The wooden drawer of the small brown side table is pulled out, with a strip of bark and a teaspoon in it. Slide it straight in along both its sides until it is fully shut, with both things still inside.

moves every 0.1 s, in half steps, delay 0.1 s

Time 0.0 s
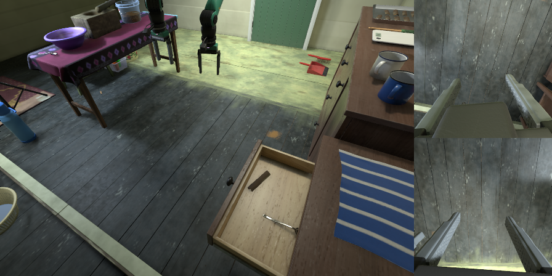C546 R449610502500600498420501560080e447506547 L505625494498600499597502477080e527518530

hold
B502500500
B507501500
B514503499
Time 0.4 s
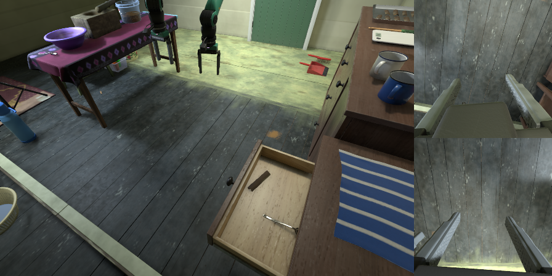C546 R449610502500600498420501560080e447506547 L505625494498600499597502477080e527518530

B522505498
B529507498
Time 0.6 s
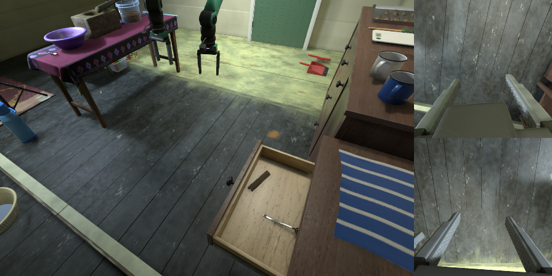C546 R448610500500600498420501560080e446507545 L504625492498600499597502477080e526518528

B536508498
B542509497
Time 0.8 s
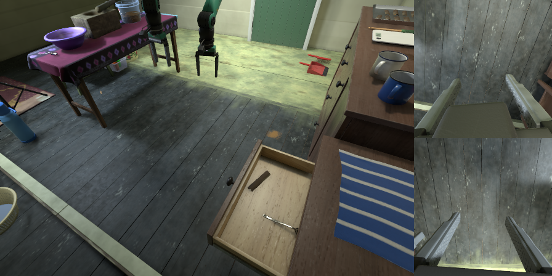C546 R446610495500600498420501560080e444507540 L502625487498600499597502477080e524518523

B549510497
B554512496
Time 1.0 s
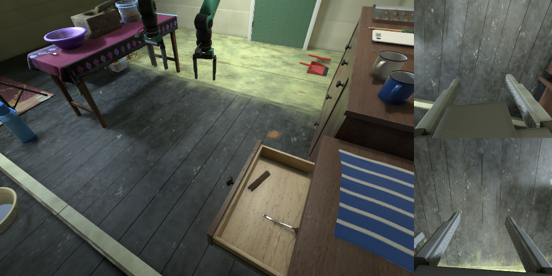C546 R443610487500600498421501561080e441507532 L498625479498600499597502477080e520518515

B559513496
B564514496
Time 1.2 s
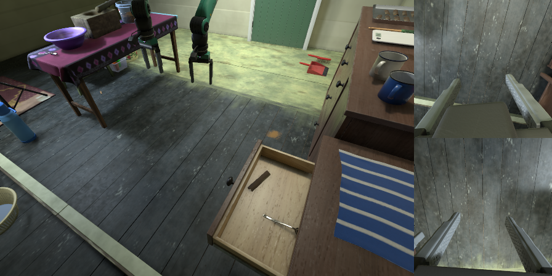C546 R438610478500600498421501561080e436507522 L493625469498600499597502476080e516518504

B568514496
B571515495
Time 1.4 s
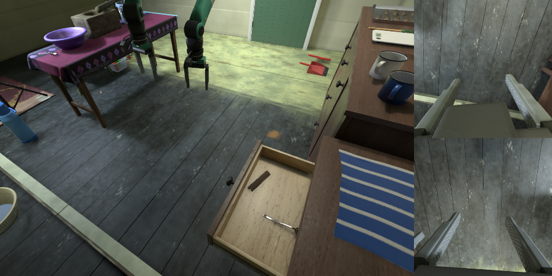C546 R433610466500600498421501562080e431507511 L488625457498600499597502476080e511518492

B573515495
B575516495
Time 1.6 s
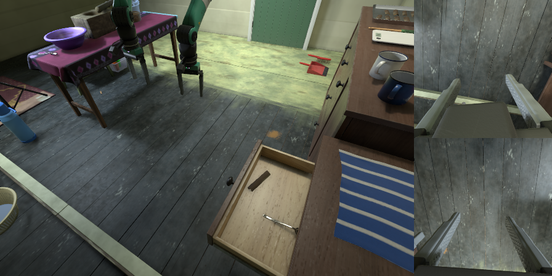C546 R426610452500600498422501562080e425507498 L482625443498600499597502475080e505518479

B576516495
B576516495
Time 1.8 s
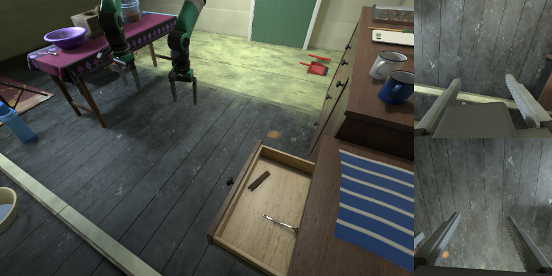C546 R420610439500600498422501563080e419507484 L475625429498600499597502474080e498518464

B576516495
B575516495
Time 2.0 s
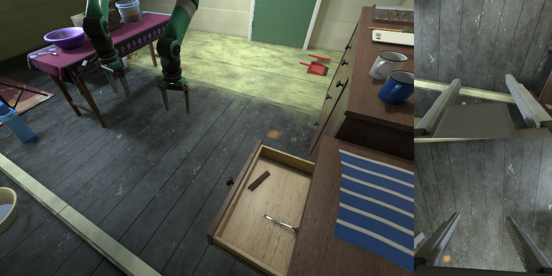C546 R413610424500600498422501563080e413507470 L468625414498600499596502474080e492518449

B573516495
B570515496
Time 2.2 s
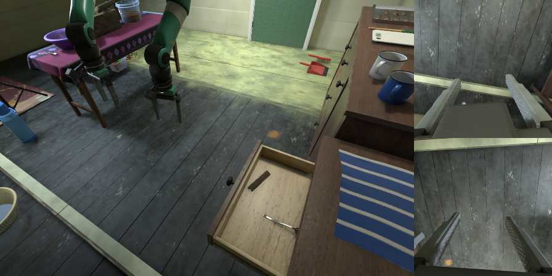C546 R406610410500600498423501564080e406507456 L461625400498600499596502473080e485518435

B566514496
B562513496
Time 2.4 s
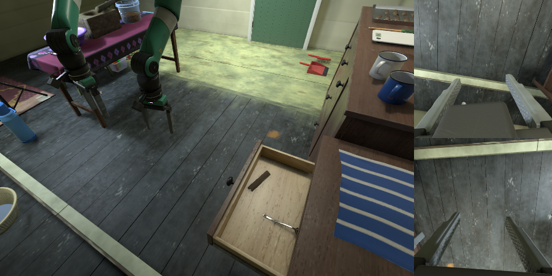C546 R399610397500600498423501564080e400507442 L455625386498600499596502472080e478518421

B558513496
B553512496
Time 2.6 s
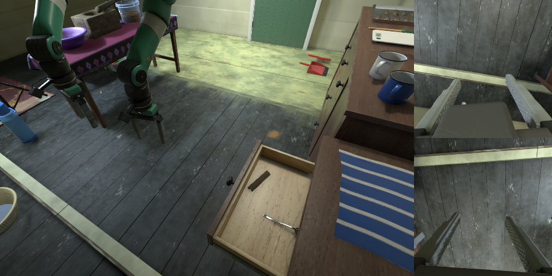C546 R393610386500600498424501565080e394507431 L448625374498600499596502472080e473518409

B547510497
B541508497
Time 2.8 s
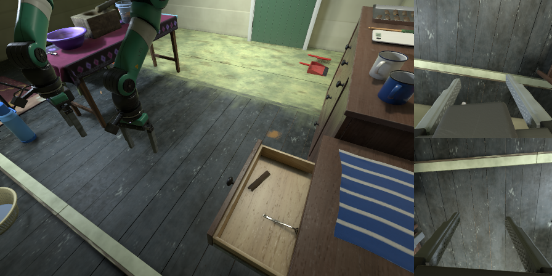C546 R388610375500600498424501565080e389507421 L443625364498600499596502471080e468518399

B534507498
B527506498
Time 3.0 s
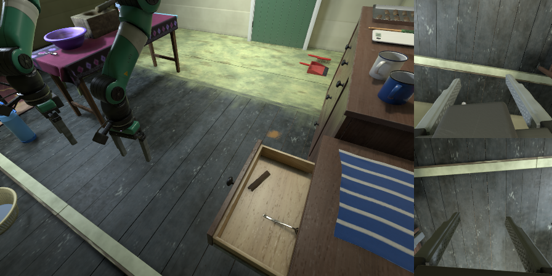C546 R384610368500600498424501565080e385506413 L439625356498600499596502471080e464518391

B520505499
B513503499
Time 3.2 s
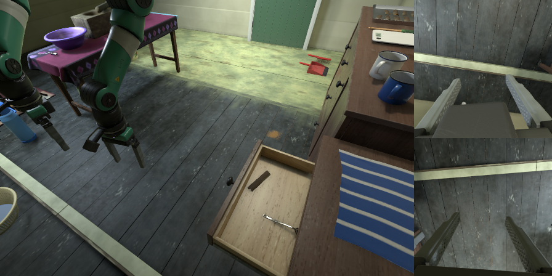C546 R381610362500600498424501566080e382506408 L436625350498600499596502471080e461518385

hold
hold
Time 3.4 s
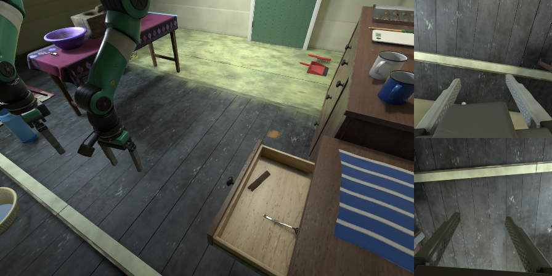C546 R380610359500600498425501566080e381506405 L435625347498600499596502470080e459518382

hold
hold
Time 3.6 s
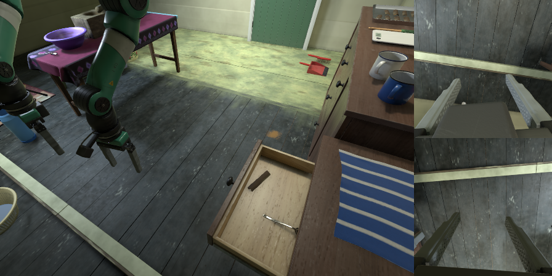C546 R380610360500600498425501566080e381506404 L435625347498600499595502470080e459518382

hold
hold
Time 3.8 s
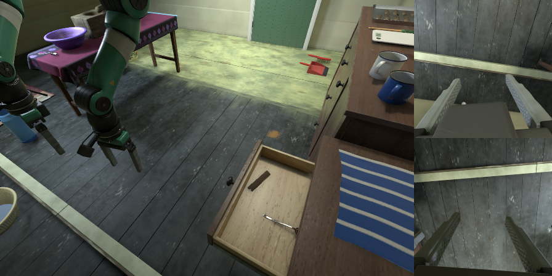C546 R380610360500600498425501566080e381506405 L435625347498600499595502470080e459518382

hold
R500506500e500506500 L500506500
R500514500e500514500 L500514500e500514500
R500526500e500526500 L500526500e500526500
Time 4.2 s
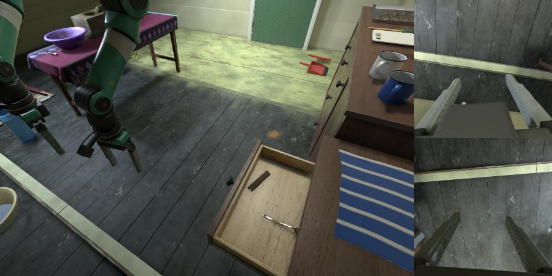C546 R380610360500600498425501566080e381507405 L435625347498600499595502470080e459519382

R500538500e500538500 L500538500e500538500
R500550500e499542492 L500550500e497548497
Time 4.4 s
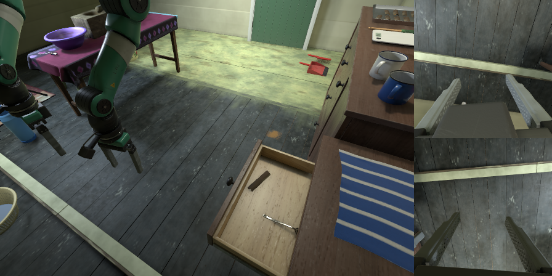C546 R380612360500600498425501566080e381508405 L435627347498600499595502470080e459520382

R500562500e499530467 L500560500e494552492
R500564497e498522456 L500564500e494552489
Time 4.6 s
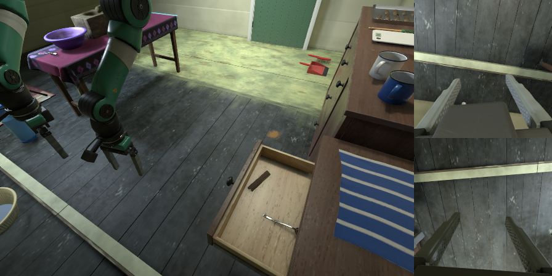C546 R380616360500600499425501566080e381512404 L435631347498600499595502470080e459524382

R500560497e498534472 L498560499e497554495
R498558499e501546487 L500558500e497554497
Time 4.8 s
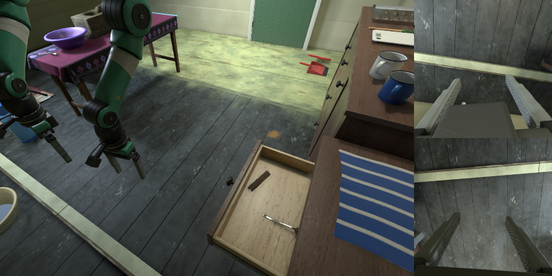C546 R380622360500600498425501566080e381514400 L435637347498600499596502470080e458529381

R502556501e500556500 L502556501e500556500
R500556500e500554500 L502556501e500554500
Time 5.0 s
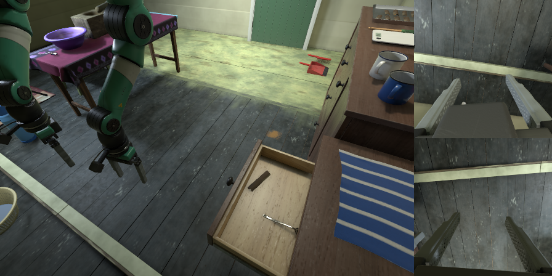C546 R380627359500600498425501566080e381518399 L435642347498600499595502470080e458533380

R500554497e500554500 L500554500e500554500
R500556500e500552497 L500554500e498554499
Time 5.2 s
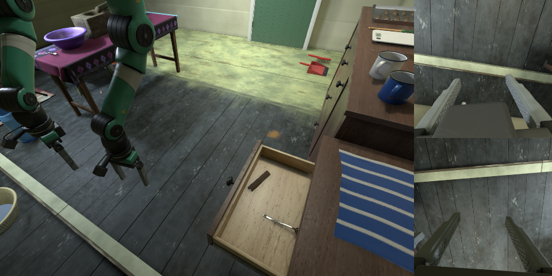C546 R380631360500600498425501566080e381522399 L435647347498600499595502470080e458538380

R500554500e500556503 L500552500e502554501
R500554500e502554501 L500554500e500554500
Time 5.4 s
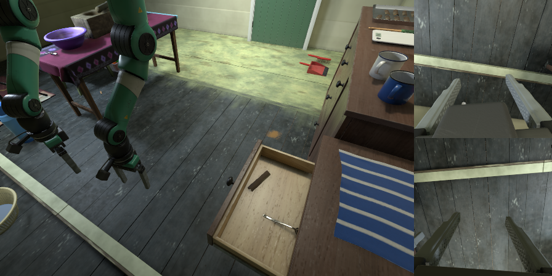C546 R380636360500600498425501566080e381527399 L435651347498600499595502470080e458543380

R500554500e500554500 L500554500e500554500
R500556500e500552497 L500556500e498554499
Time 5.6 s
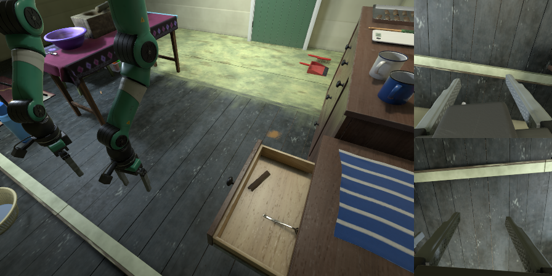C546 R380641360500600498425501566080e381532399 L435656347498600499595502470080e458547380

R500554497e500556503 L500554500e500556500
R500554497e500558506 L500552500e502554501
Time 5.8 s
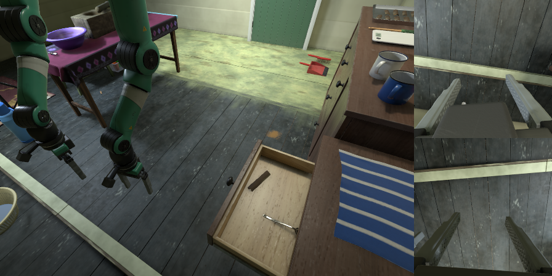C546 R380645360500600498425501566080e381536399 L435661347498600499595502470080e458552380

R500554500e500556503 L500554500e502554501
R500556503e500554500 L500554500e500554500
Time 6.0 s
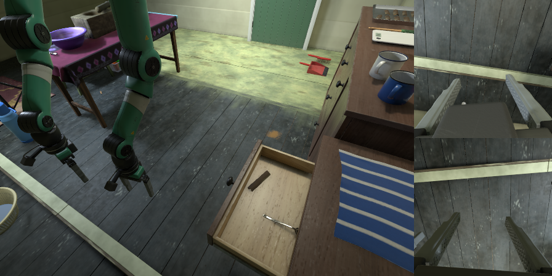C546 R380650359500600498425501566080e381541399 L435665347498600499595502470080e458557380

R500556500e500552497 L500556500e498554499
R500556500e500554500 L500554500e500554500
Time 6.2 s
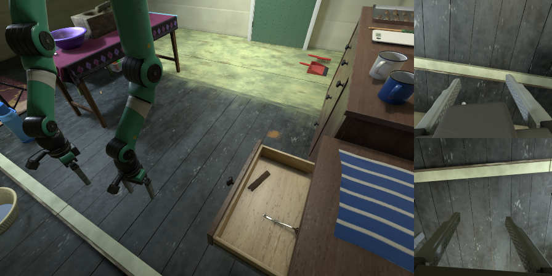C546 R380655360500600498425501566080e381546399 L435670347498600499595502470080e458561380

R501554498e500554500 L500554500e500554500
R500550500e500570521 L500548500e503554505
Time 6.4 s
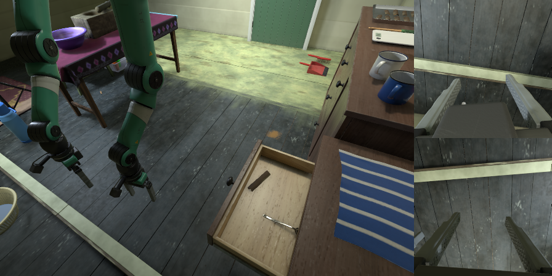C546 R380659360500600498425501566080e381550399 L435675347498600499595502470080e458566380

R500540500e502584544 L500540500e508554512
R500528500e501568541 L500528500e508540512
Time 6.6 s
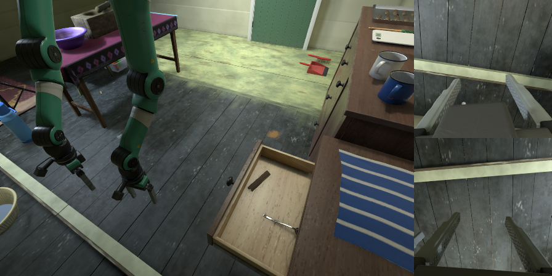C546 R380664359500600498425501566080e381555400 L435679347498600499595502470080e458571381

hold
R500506500 L500506500
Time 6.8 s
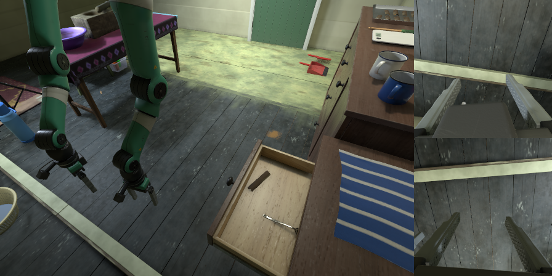C546 R380667360500600499425501566080e381563404 L435682347498600499595502470080e459575382

hold
hold
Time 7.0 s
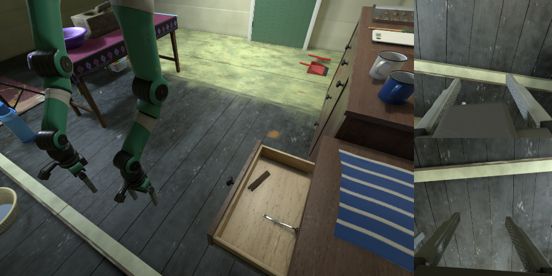C546 R380667359500600498425501566080e381564405 L435682347498600499596502470080e460576382

hold
R500500500
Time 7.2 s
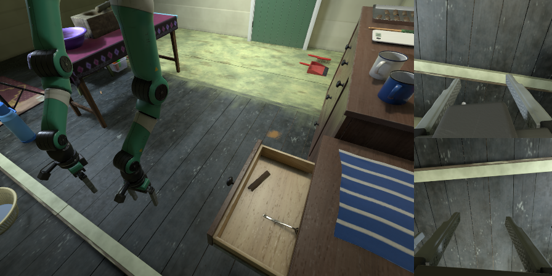C546 R380668360500600498425501566080e381564404 L435683347498600499595502470080e459576382

hold
L503500497500494500500
L505498494499486502500
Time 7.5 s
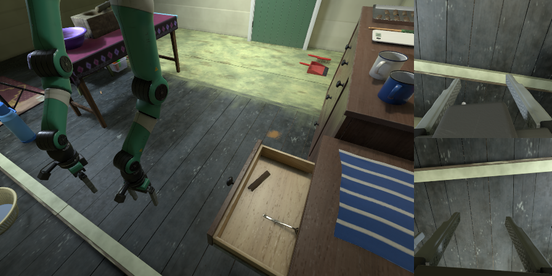C546 R380667359500600498425501566080e381564405 L435683347498600499595502470080e459576382

L509496489499476502500
L512496486496468502497
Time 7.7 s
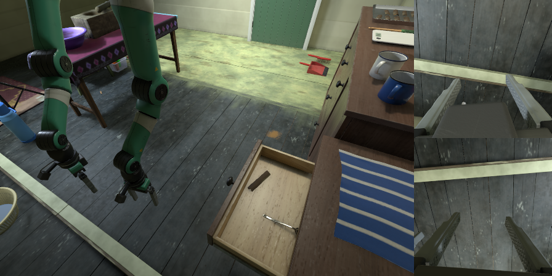C546 R380667360500600498425501566080e381564405 L435682347498600499596502473080e459576382

L516496485496462502500
L517494483496456502495
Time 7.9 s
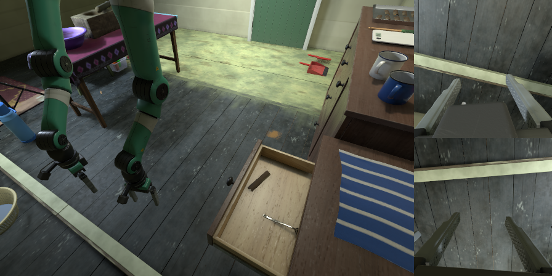C546 R380668360500600498425501566080e381564405 L436682346497600498598502481080e460576383

L519492482497454503500
L521492482497452503500
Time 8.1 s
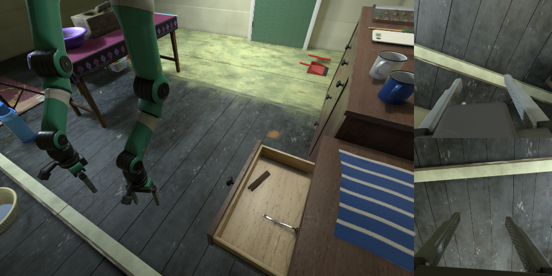C546 R380668360500600498425501566080e381564405 L437682345497600496600503494075e460576383

L521492482497452503500
L523492483496452502497
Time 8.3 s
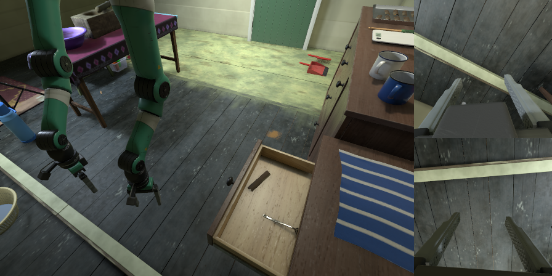C546 R380668360500600498425501566080e381564405 L439681343496600495600504508075e461576384

L522492484496454502500
L523492486495454503500
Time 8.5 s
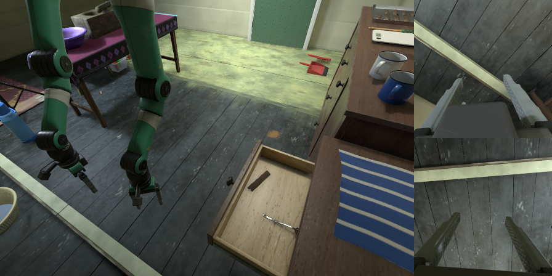C546 R380668360500600498425501566080e381564405 L441680342496600494597505522072e461576385

L523492486496454505500
L524492484496452505497
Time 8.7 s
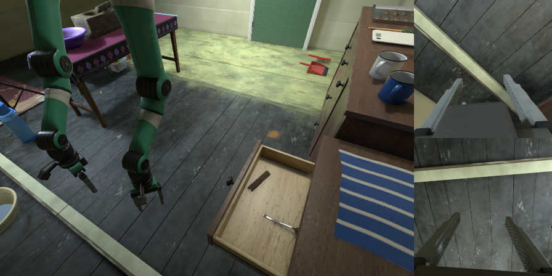C546 R380668360500600498425501566080e381564405 L443679340497600492594506535072e461576386

L526490485497452503500
L526490485496452502500
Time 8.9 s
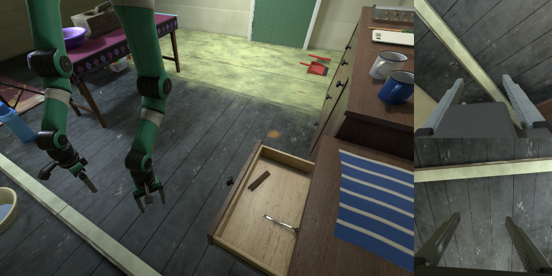C546 R380668360500600498425501566080e381564405 L445679339496599490588508547069e462576387

L525490487496454502500
L525490487495454503497
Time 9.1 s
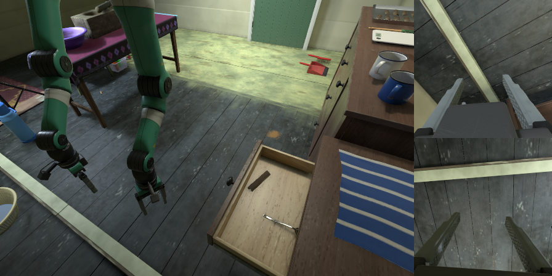C546 R380668360500600498425501566080e381564405 L447678338497599489580509560069e462576388

L526490488496454505500
L528490490496452505500
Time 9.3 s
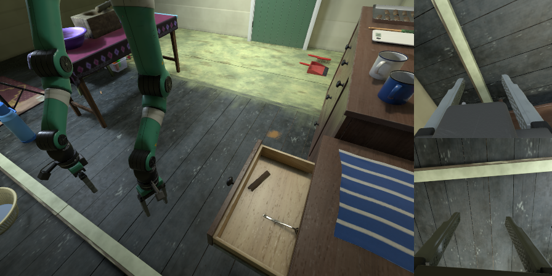C546 R380668360500600498425501566080e381564405 L449677337498599487571511570066e462576389

L526490491496452505500
L526490491496452505497
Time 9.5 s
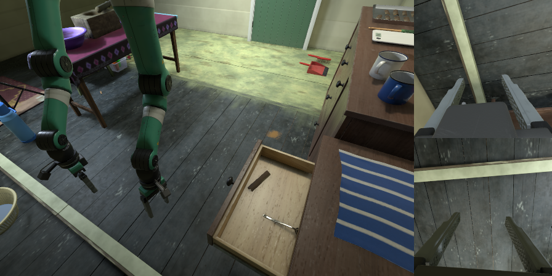C546 R380668360500600498425501566080e381564405 L452676336498599486560513579066e462576390

L528490492496454505500
L528490492496454505500
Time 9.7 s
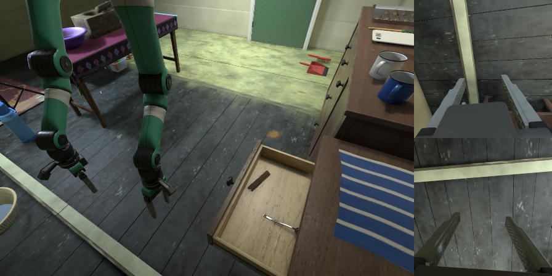C546 R380668360500600498425501566080e381564405 L454675335499599484548514586063e462576391

L529490494495454503500
L529490494493454505497
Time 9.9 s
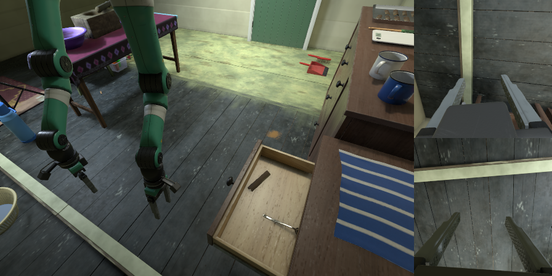C546 R380668360500600498425501566080e381564405 L456674334499599483536516592063e461575392

L529488494493454505500
L529488494495452506500
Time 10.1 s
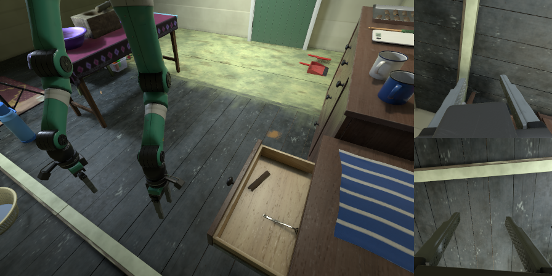C546 R380668360500600498425501566080e381564405 L459673334501598481522518596060e461575393

L528488495496452505500
L530488497495452506497
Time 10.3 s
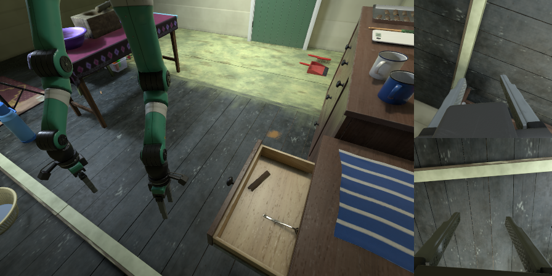C546 R380668360500600498425501566080e381564405 L461672333502598480509520598060e460575394

L530488497493454505500
L530488499493454505500
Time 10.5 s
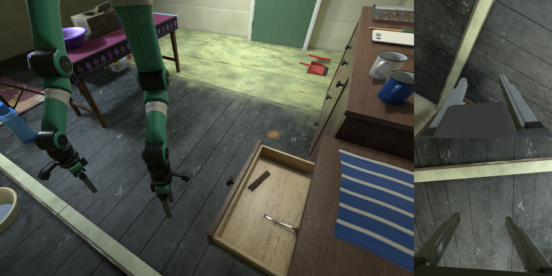C546 R380668360500600498425501566080e381564405 L464671333503598479494521598057e460575395

L530488499493454505500
L530486499495454506497
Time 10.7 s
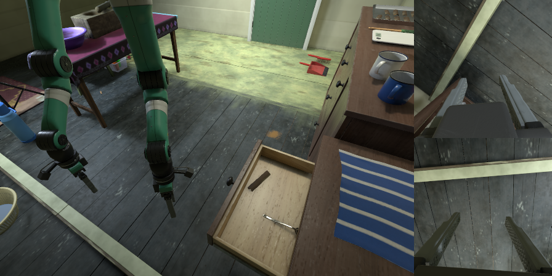C546 R380668360500600498425501566080e381564405 L466670333504597477481523595057e459575396

L531486501495454506500
L531486501495454506500
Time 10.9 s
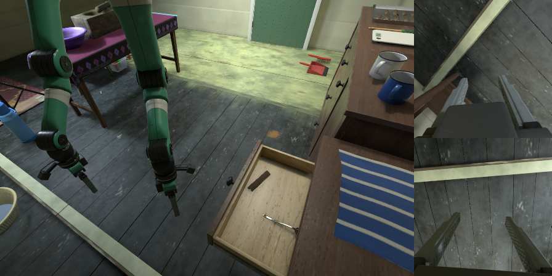C546 R380668360500600498425501566080e381564405 L469669333506597476467524591054e459575397

L530486502493454505500
L529486504492452506497
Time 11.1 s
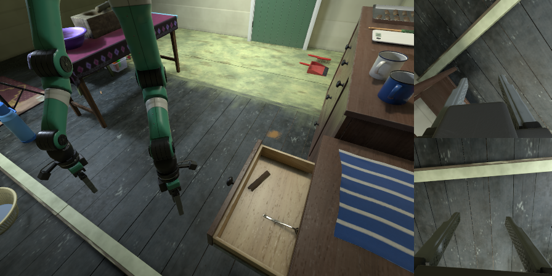C546 R380668360500600498425501566080e381564405 L471668333507597476455525586054e458574398

L530486505492454506500
L530488505492454506500
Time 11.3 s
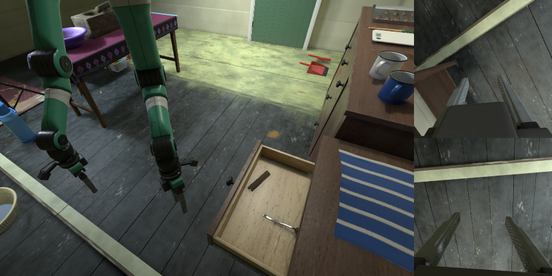C546 R380668360500600498425501566080e381564404 L474667333509596475443526578051e457574399

L530486505493454505500
L530486505493454505497
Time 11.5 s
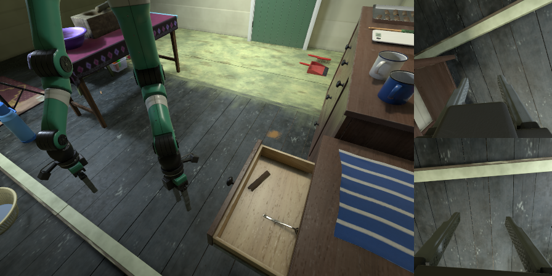C546 R380668360500600498425501566080e381564405 L476666334510596474432526569051e456574400

L530484508492454506500
L530486511492454506500
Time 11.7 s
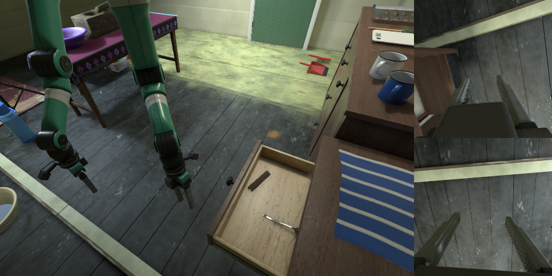C546 R380668360500600498425501566080e381564404 L479664334513595473423527558048e455574400

L530486511490452505500
L529486509490454505497
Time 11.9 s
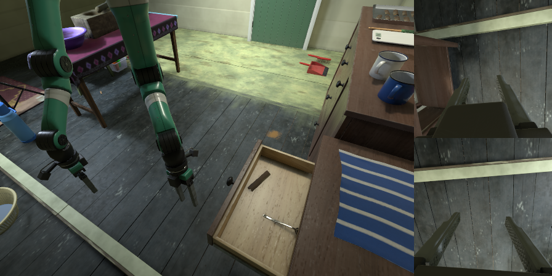C546 R380668360500600498425501566080e381564404 L481663335514595473415526546048e454574401

L529484509490454505500
L528484511489454506500
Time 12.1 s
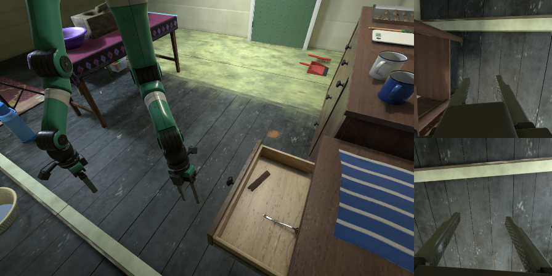C546 R380668360500600498425501566080e381564404 L484662336517595472409526533045e453573402

L529484512489454506500
L529484512489454506497
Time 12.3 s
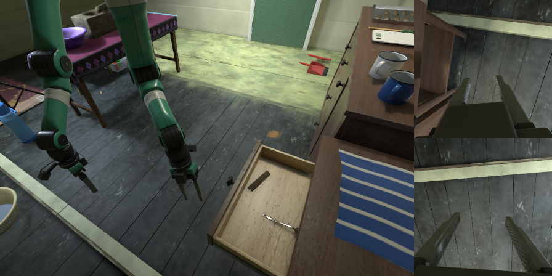C546 R380668360500600498425501566080e381564404 L486660337519594472405525520045e451573402

L528484514490454505500
L528484514490454505500
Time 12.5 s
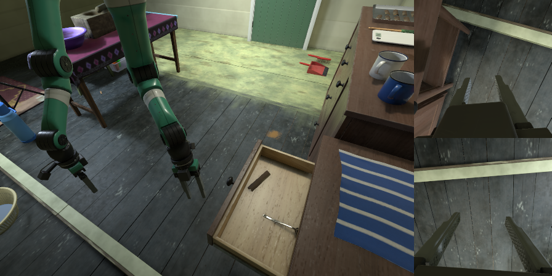C546 R380668360500600498425501566080e381564404 L489659338521593471403524506042e450573403

L528484517490454505500
L528484517489454506497
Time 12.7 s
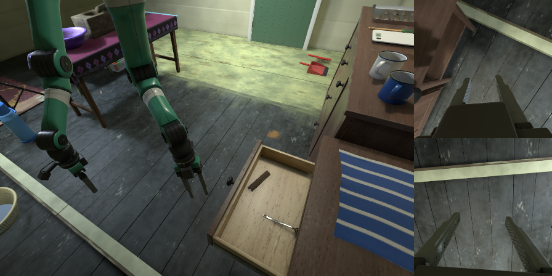C546 R380668360500600498425501566080e381564404 L491658339523593472403522492042e449572403

L527482518488454505500
L527482518488454505500
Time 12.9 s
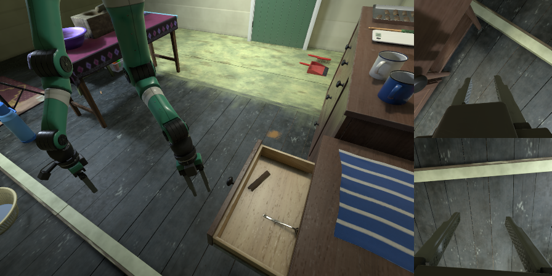C546 R380668360500600498425501566080e381564404 L493656340526593472404520478039e447572403

L525482520488454505500
L525484520488456505496
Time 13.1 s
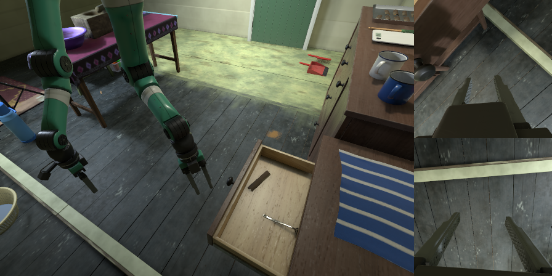C546 R380668360500600498425501566080e381564404 L496655342528592472408517464039e446572403

L525484520488456505500
L525482520488456505500
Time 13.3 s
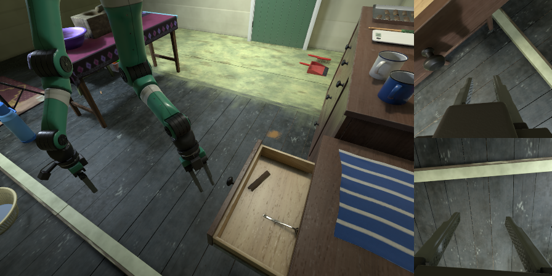C546 R380668360500600498425501566080e381564404 L498653344530591473414514452035e444571403

L526482522486454504500
L523482523486454504500
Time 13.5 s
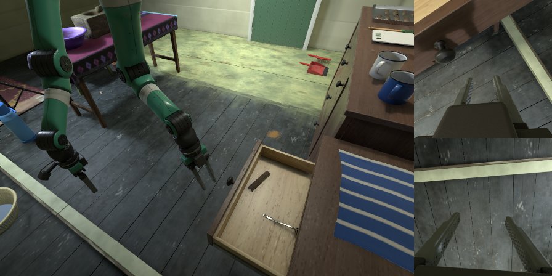C546 R380668360500600498425501566080e381564404 L500652345532591473420511440035e443571403

L521484521487456502500
L520484520489462504497
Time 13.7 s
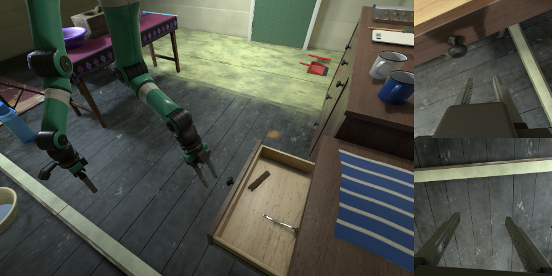C546 R380668360500600498425501566080e381564404 L502650347535590474429507430035e441571403

L517486517490468502500
L514488515492474503500
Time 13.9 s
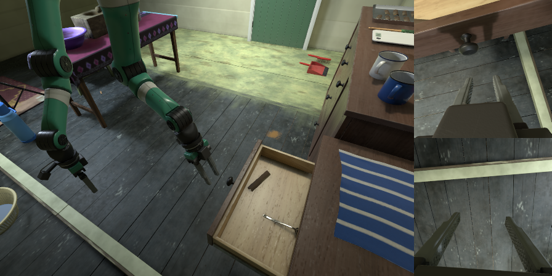C546 R380668360500600498425501566080e381564404 L504649349537590475438504421034e440570403

hold
L505498504497492500500
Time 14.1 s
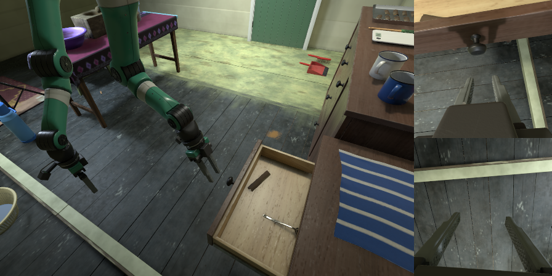C546 R380668360500600498425501566080e381564404 L505648350538589476445501416032e439570403

L502500501
hold
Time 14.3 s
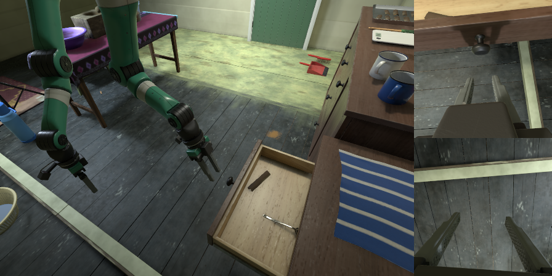C546 R380668360500600498425501566080e381564405 L505647351538589476448500415032e438570402

hold
hold
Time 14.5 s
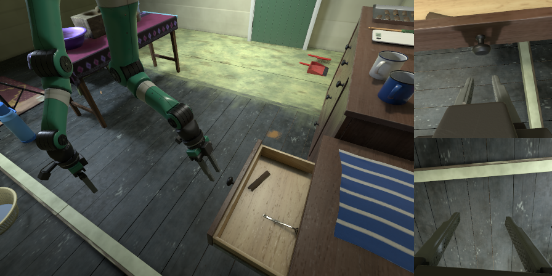C546 R380668360500600498425501566080e381564405 L505647351539589476448500414032e438570402

hold
L505498494500500500468
L512498489
L519496485
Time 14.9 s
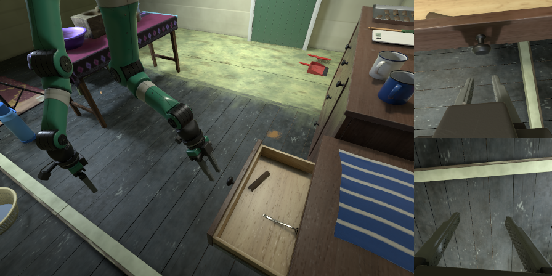C546 R380668360500600498425501566080e381564405 L505647351539589476448500415032e438570402

L523496483
L526496483498500499500
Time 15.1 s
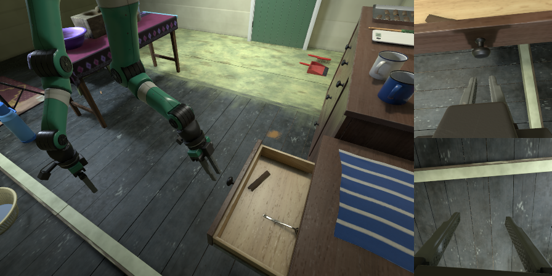C546 R380668360500600498425501566080e381564405 L507647350539589476448500415014e440571401

L526498483
L526498483
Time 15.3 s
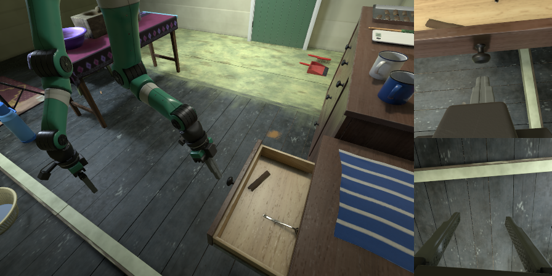C546 R380668360500600498425501566080e381564405 L509647348539589476448500415000e441572400

L526498483500500497500
L526498483
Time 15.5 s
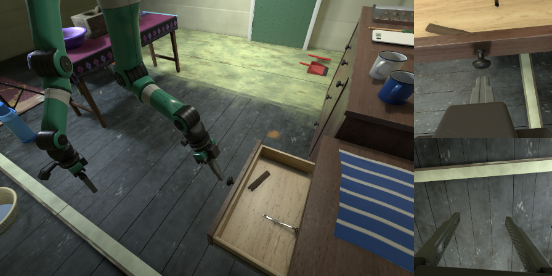C546 R380668360500600498425501566080e381564405 L511647347539589476448499415000e442572398

L527500484
L534500479498500499500
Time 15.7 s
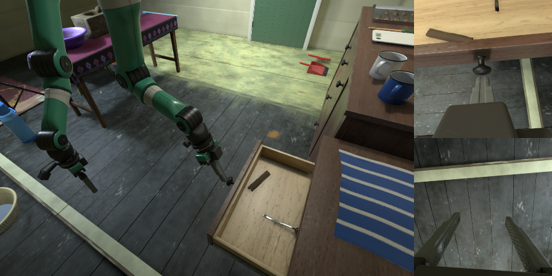C546 R380668360500600498425501566080e381564405 L513647345540588476448500415000e444573397

L548500470
L571498456497500495500
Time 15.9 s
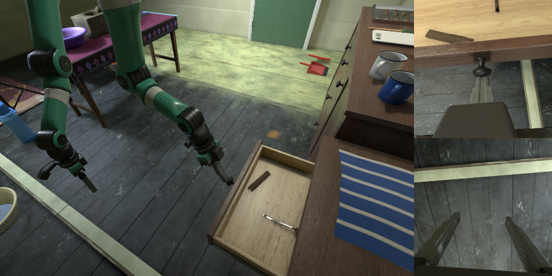C546 R379668360500600499425501566080e381564405 L514647345540589476448500415000e445573396

L587498446497500495500
L599496438495500493500
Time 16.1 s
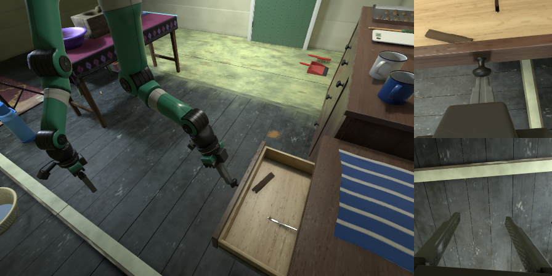C546 R379668360500600498425501566080e381564405 L518647342540588476448500415000e449574393

L606496433495500493500
L613494429494500492500
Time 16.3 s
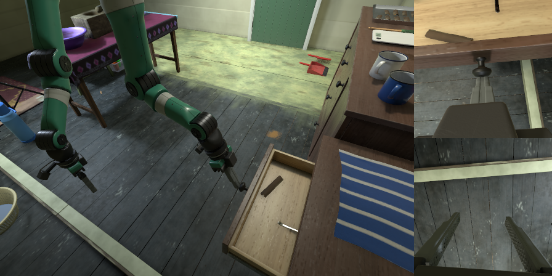C546 R379668360500600498425501566080e381564405 L525647338541588475448500415000e454576388

L616492428495500490500
L616492428
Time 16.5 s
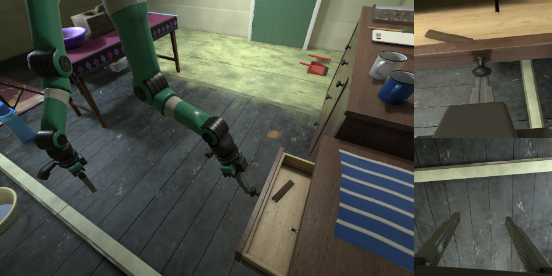C546 R379668360500600498425501566080e381564405 L534648333542587474448500415000e462576383

L613490429495500490500
L607490432
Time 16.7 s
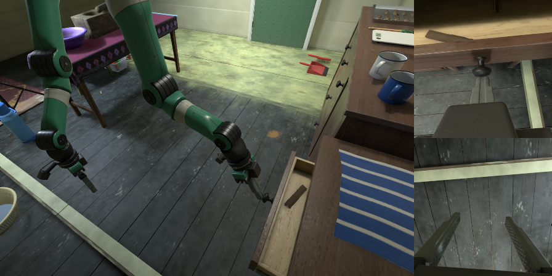C546 R379668360500600498425501566080e381564405 L542648327543586474448500415000e470575377

L601490437494500492500
L587490446
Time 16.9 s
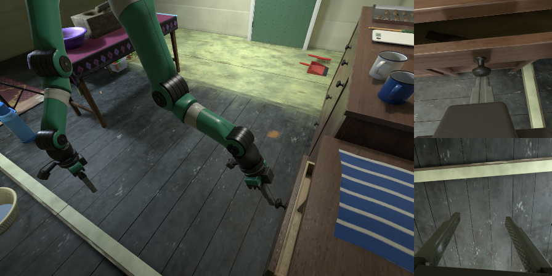C546 R379668360500600498425501566080e381564405 L551648322544586473448500415000e478573371

L572490454495500493500
L557490465
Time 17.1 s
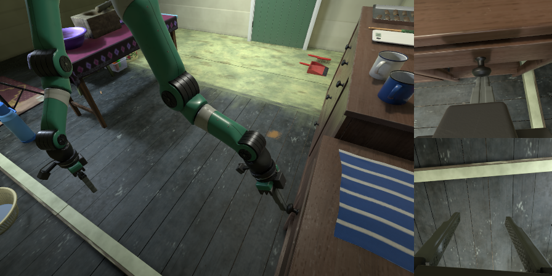C546 R379668360500600498425501566080e381564405 L558648318545585472448500415000e485570366

L546492471497500495500
L539492476
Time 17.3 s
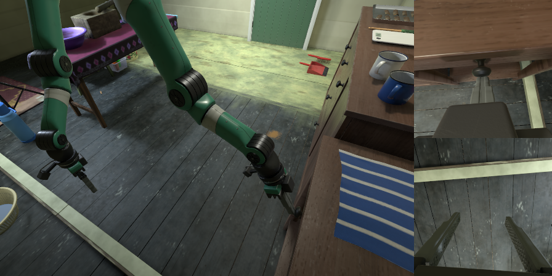C546 R379668360500600498425501566080e381564405 L562648315546584472448500415000e490567363

L534492479497500495500
L524492484
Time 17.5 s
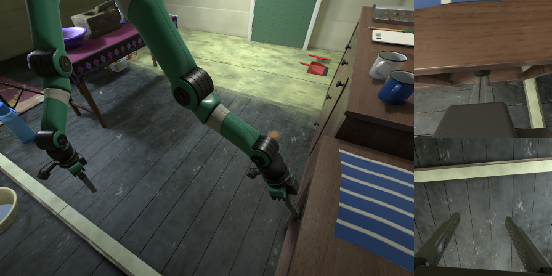C546 R379668360500600498425501566080e381564405 L565648314546584472448500415000e493564361

hold
hold
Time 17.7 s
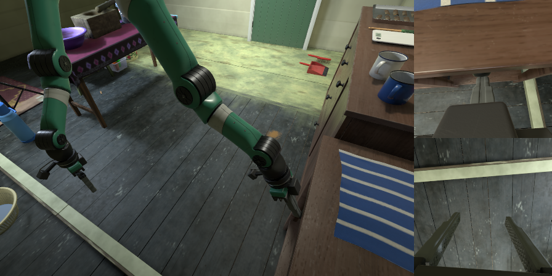C546 R378668360500600499425501566080e381564405 L565648314546584472448500415000e495563360

hold
hold
L505490497
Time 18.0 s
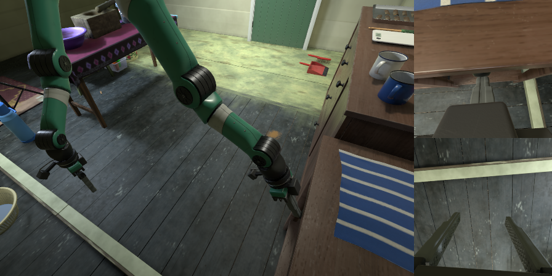C546 R379668360500600499425501566080e381564405 L565648314546584472448500415000e495563360

L482490511497500497540
L448490532500500500500
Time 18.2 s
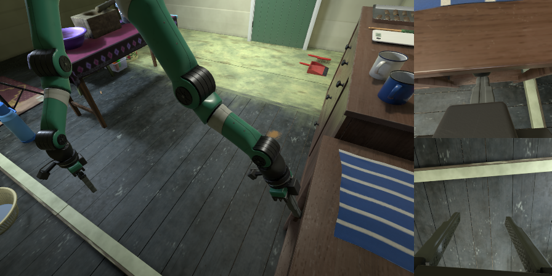C546 R379668360500600498425501566080e381564405 L565648314547584472448500415000e494564360

L413496554502500504540
L390504568502500504540
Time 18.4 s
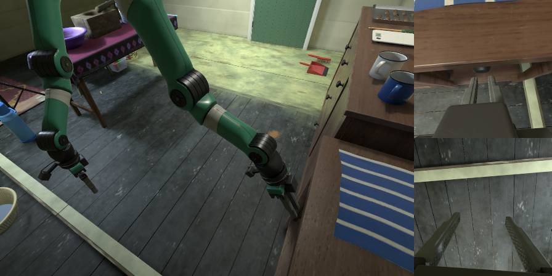C546 R381668359500600498425501566080e381564404 L561646316546584472448500415025e489568364

L391502567502500504540
L407500557503500503534
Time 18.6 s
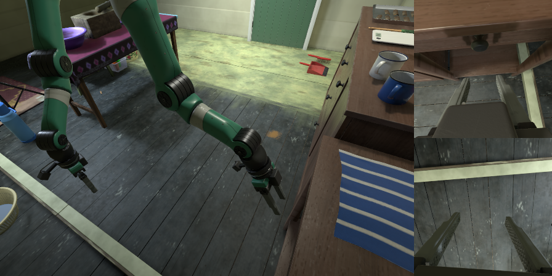C546 R380668360500600499425501566080e381564404 L551647322545585472448500415054e479572370

L426500545503500503500
L454500529
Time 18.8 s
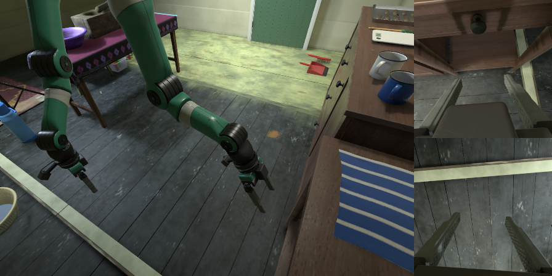C546 R380668360500600499425501566080e381564404 L544647327545585473448500415080e471575376

L477500514
hold
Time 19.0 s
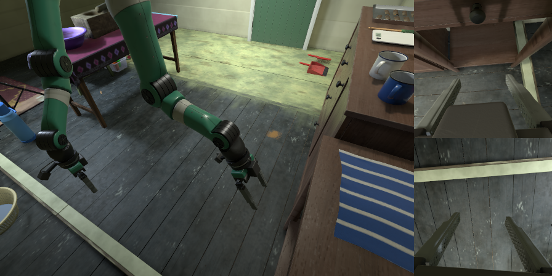C546 R380668360500600499425501566080e381564404 L540647329544586473448500415080e466576379

hold
hold
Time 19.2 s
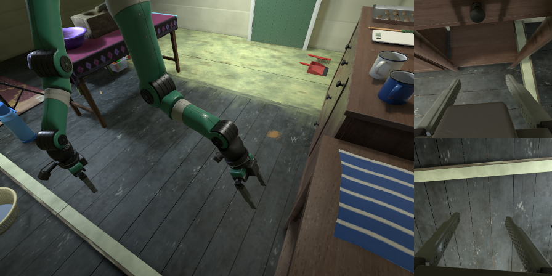C546 R380668360500600498425501566080e381564404 L539647329544586473448500415080e465576380

hold
hold
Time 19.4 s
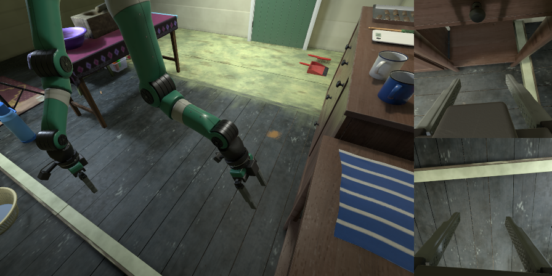C546 R380668360500600498425501566080e381564404 L539647329544586473448500415080e465576380

hold
hold
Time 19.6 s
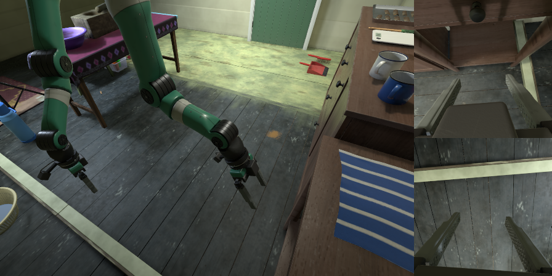C546 R380668360500600498425501566080e381564405 L539647329544586473448500415080e465576380

hold
hold
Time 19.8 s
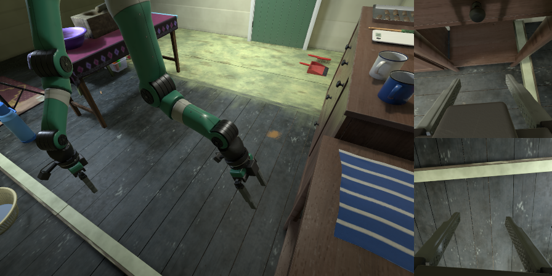C546 R380668360500600498425501566080e381564405 L539647329544586473448500415080e465576380

done
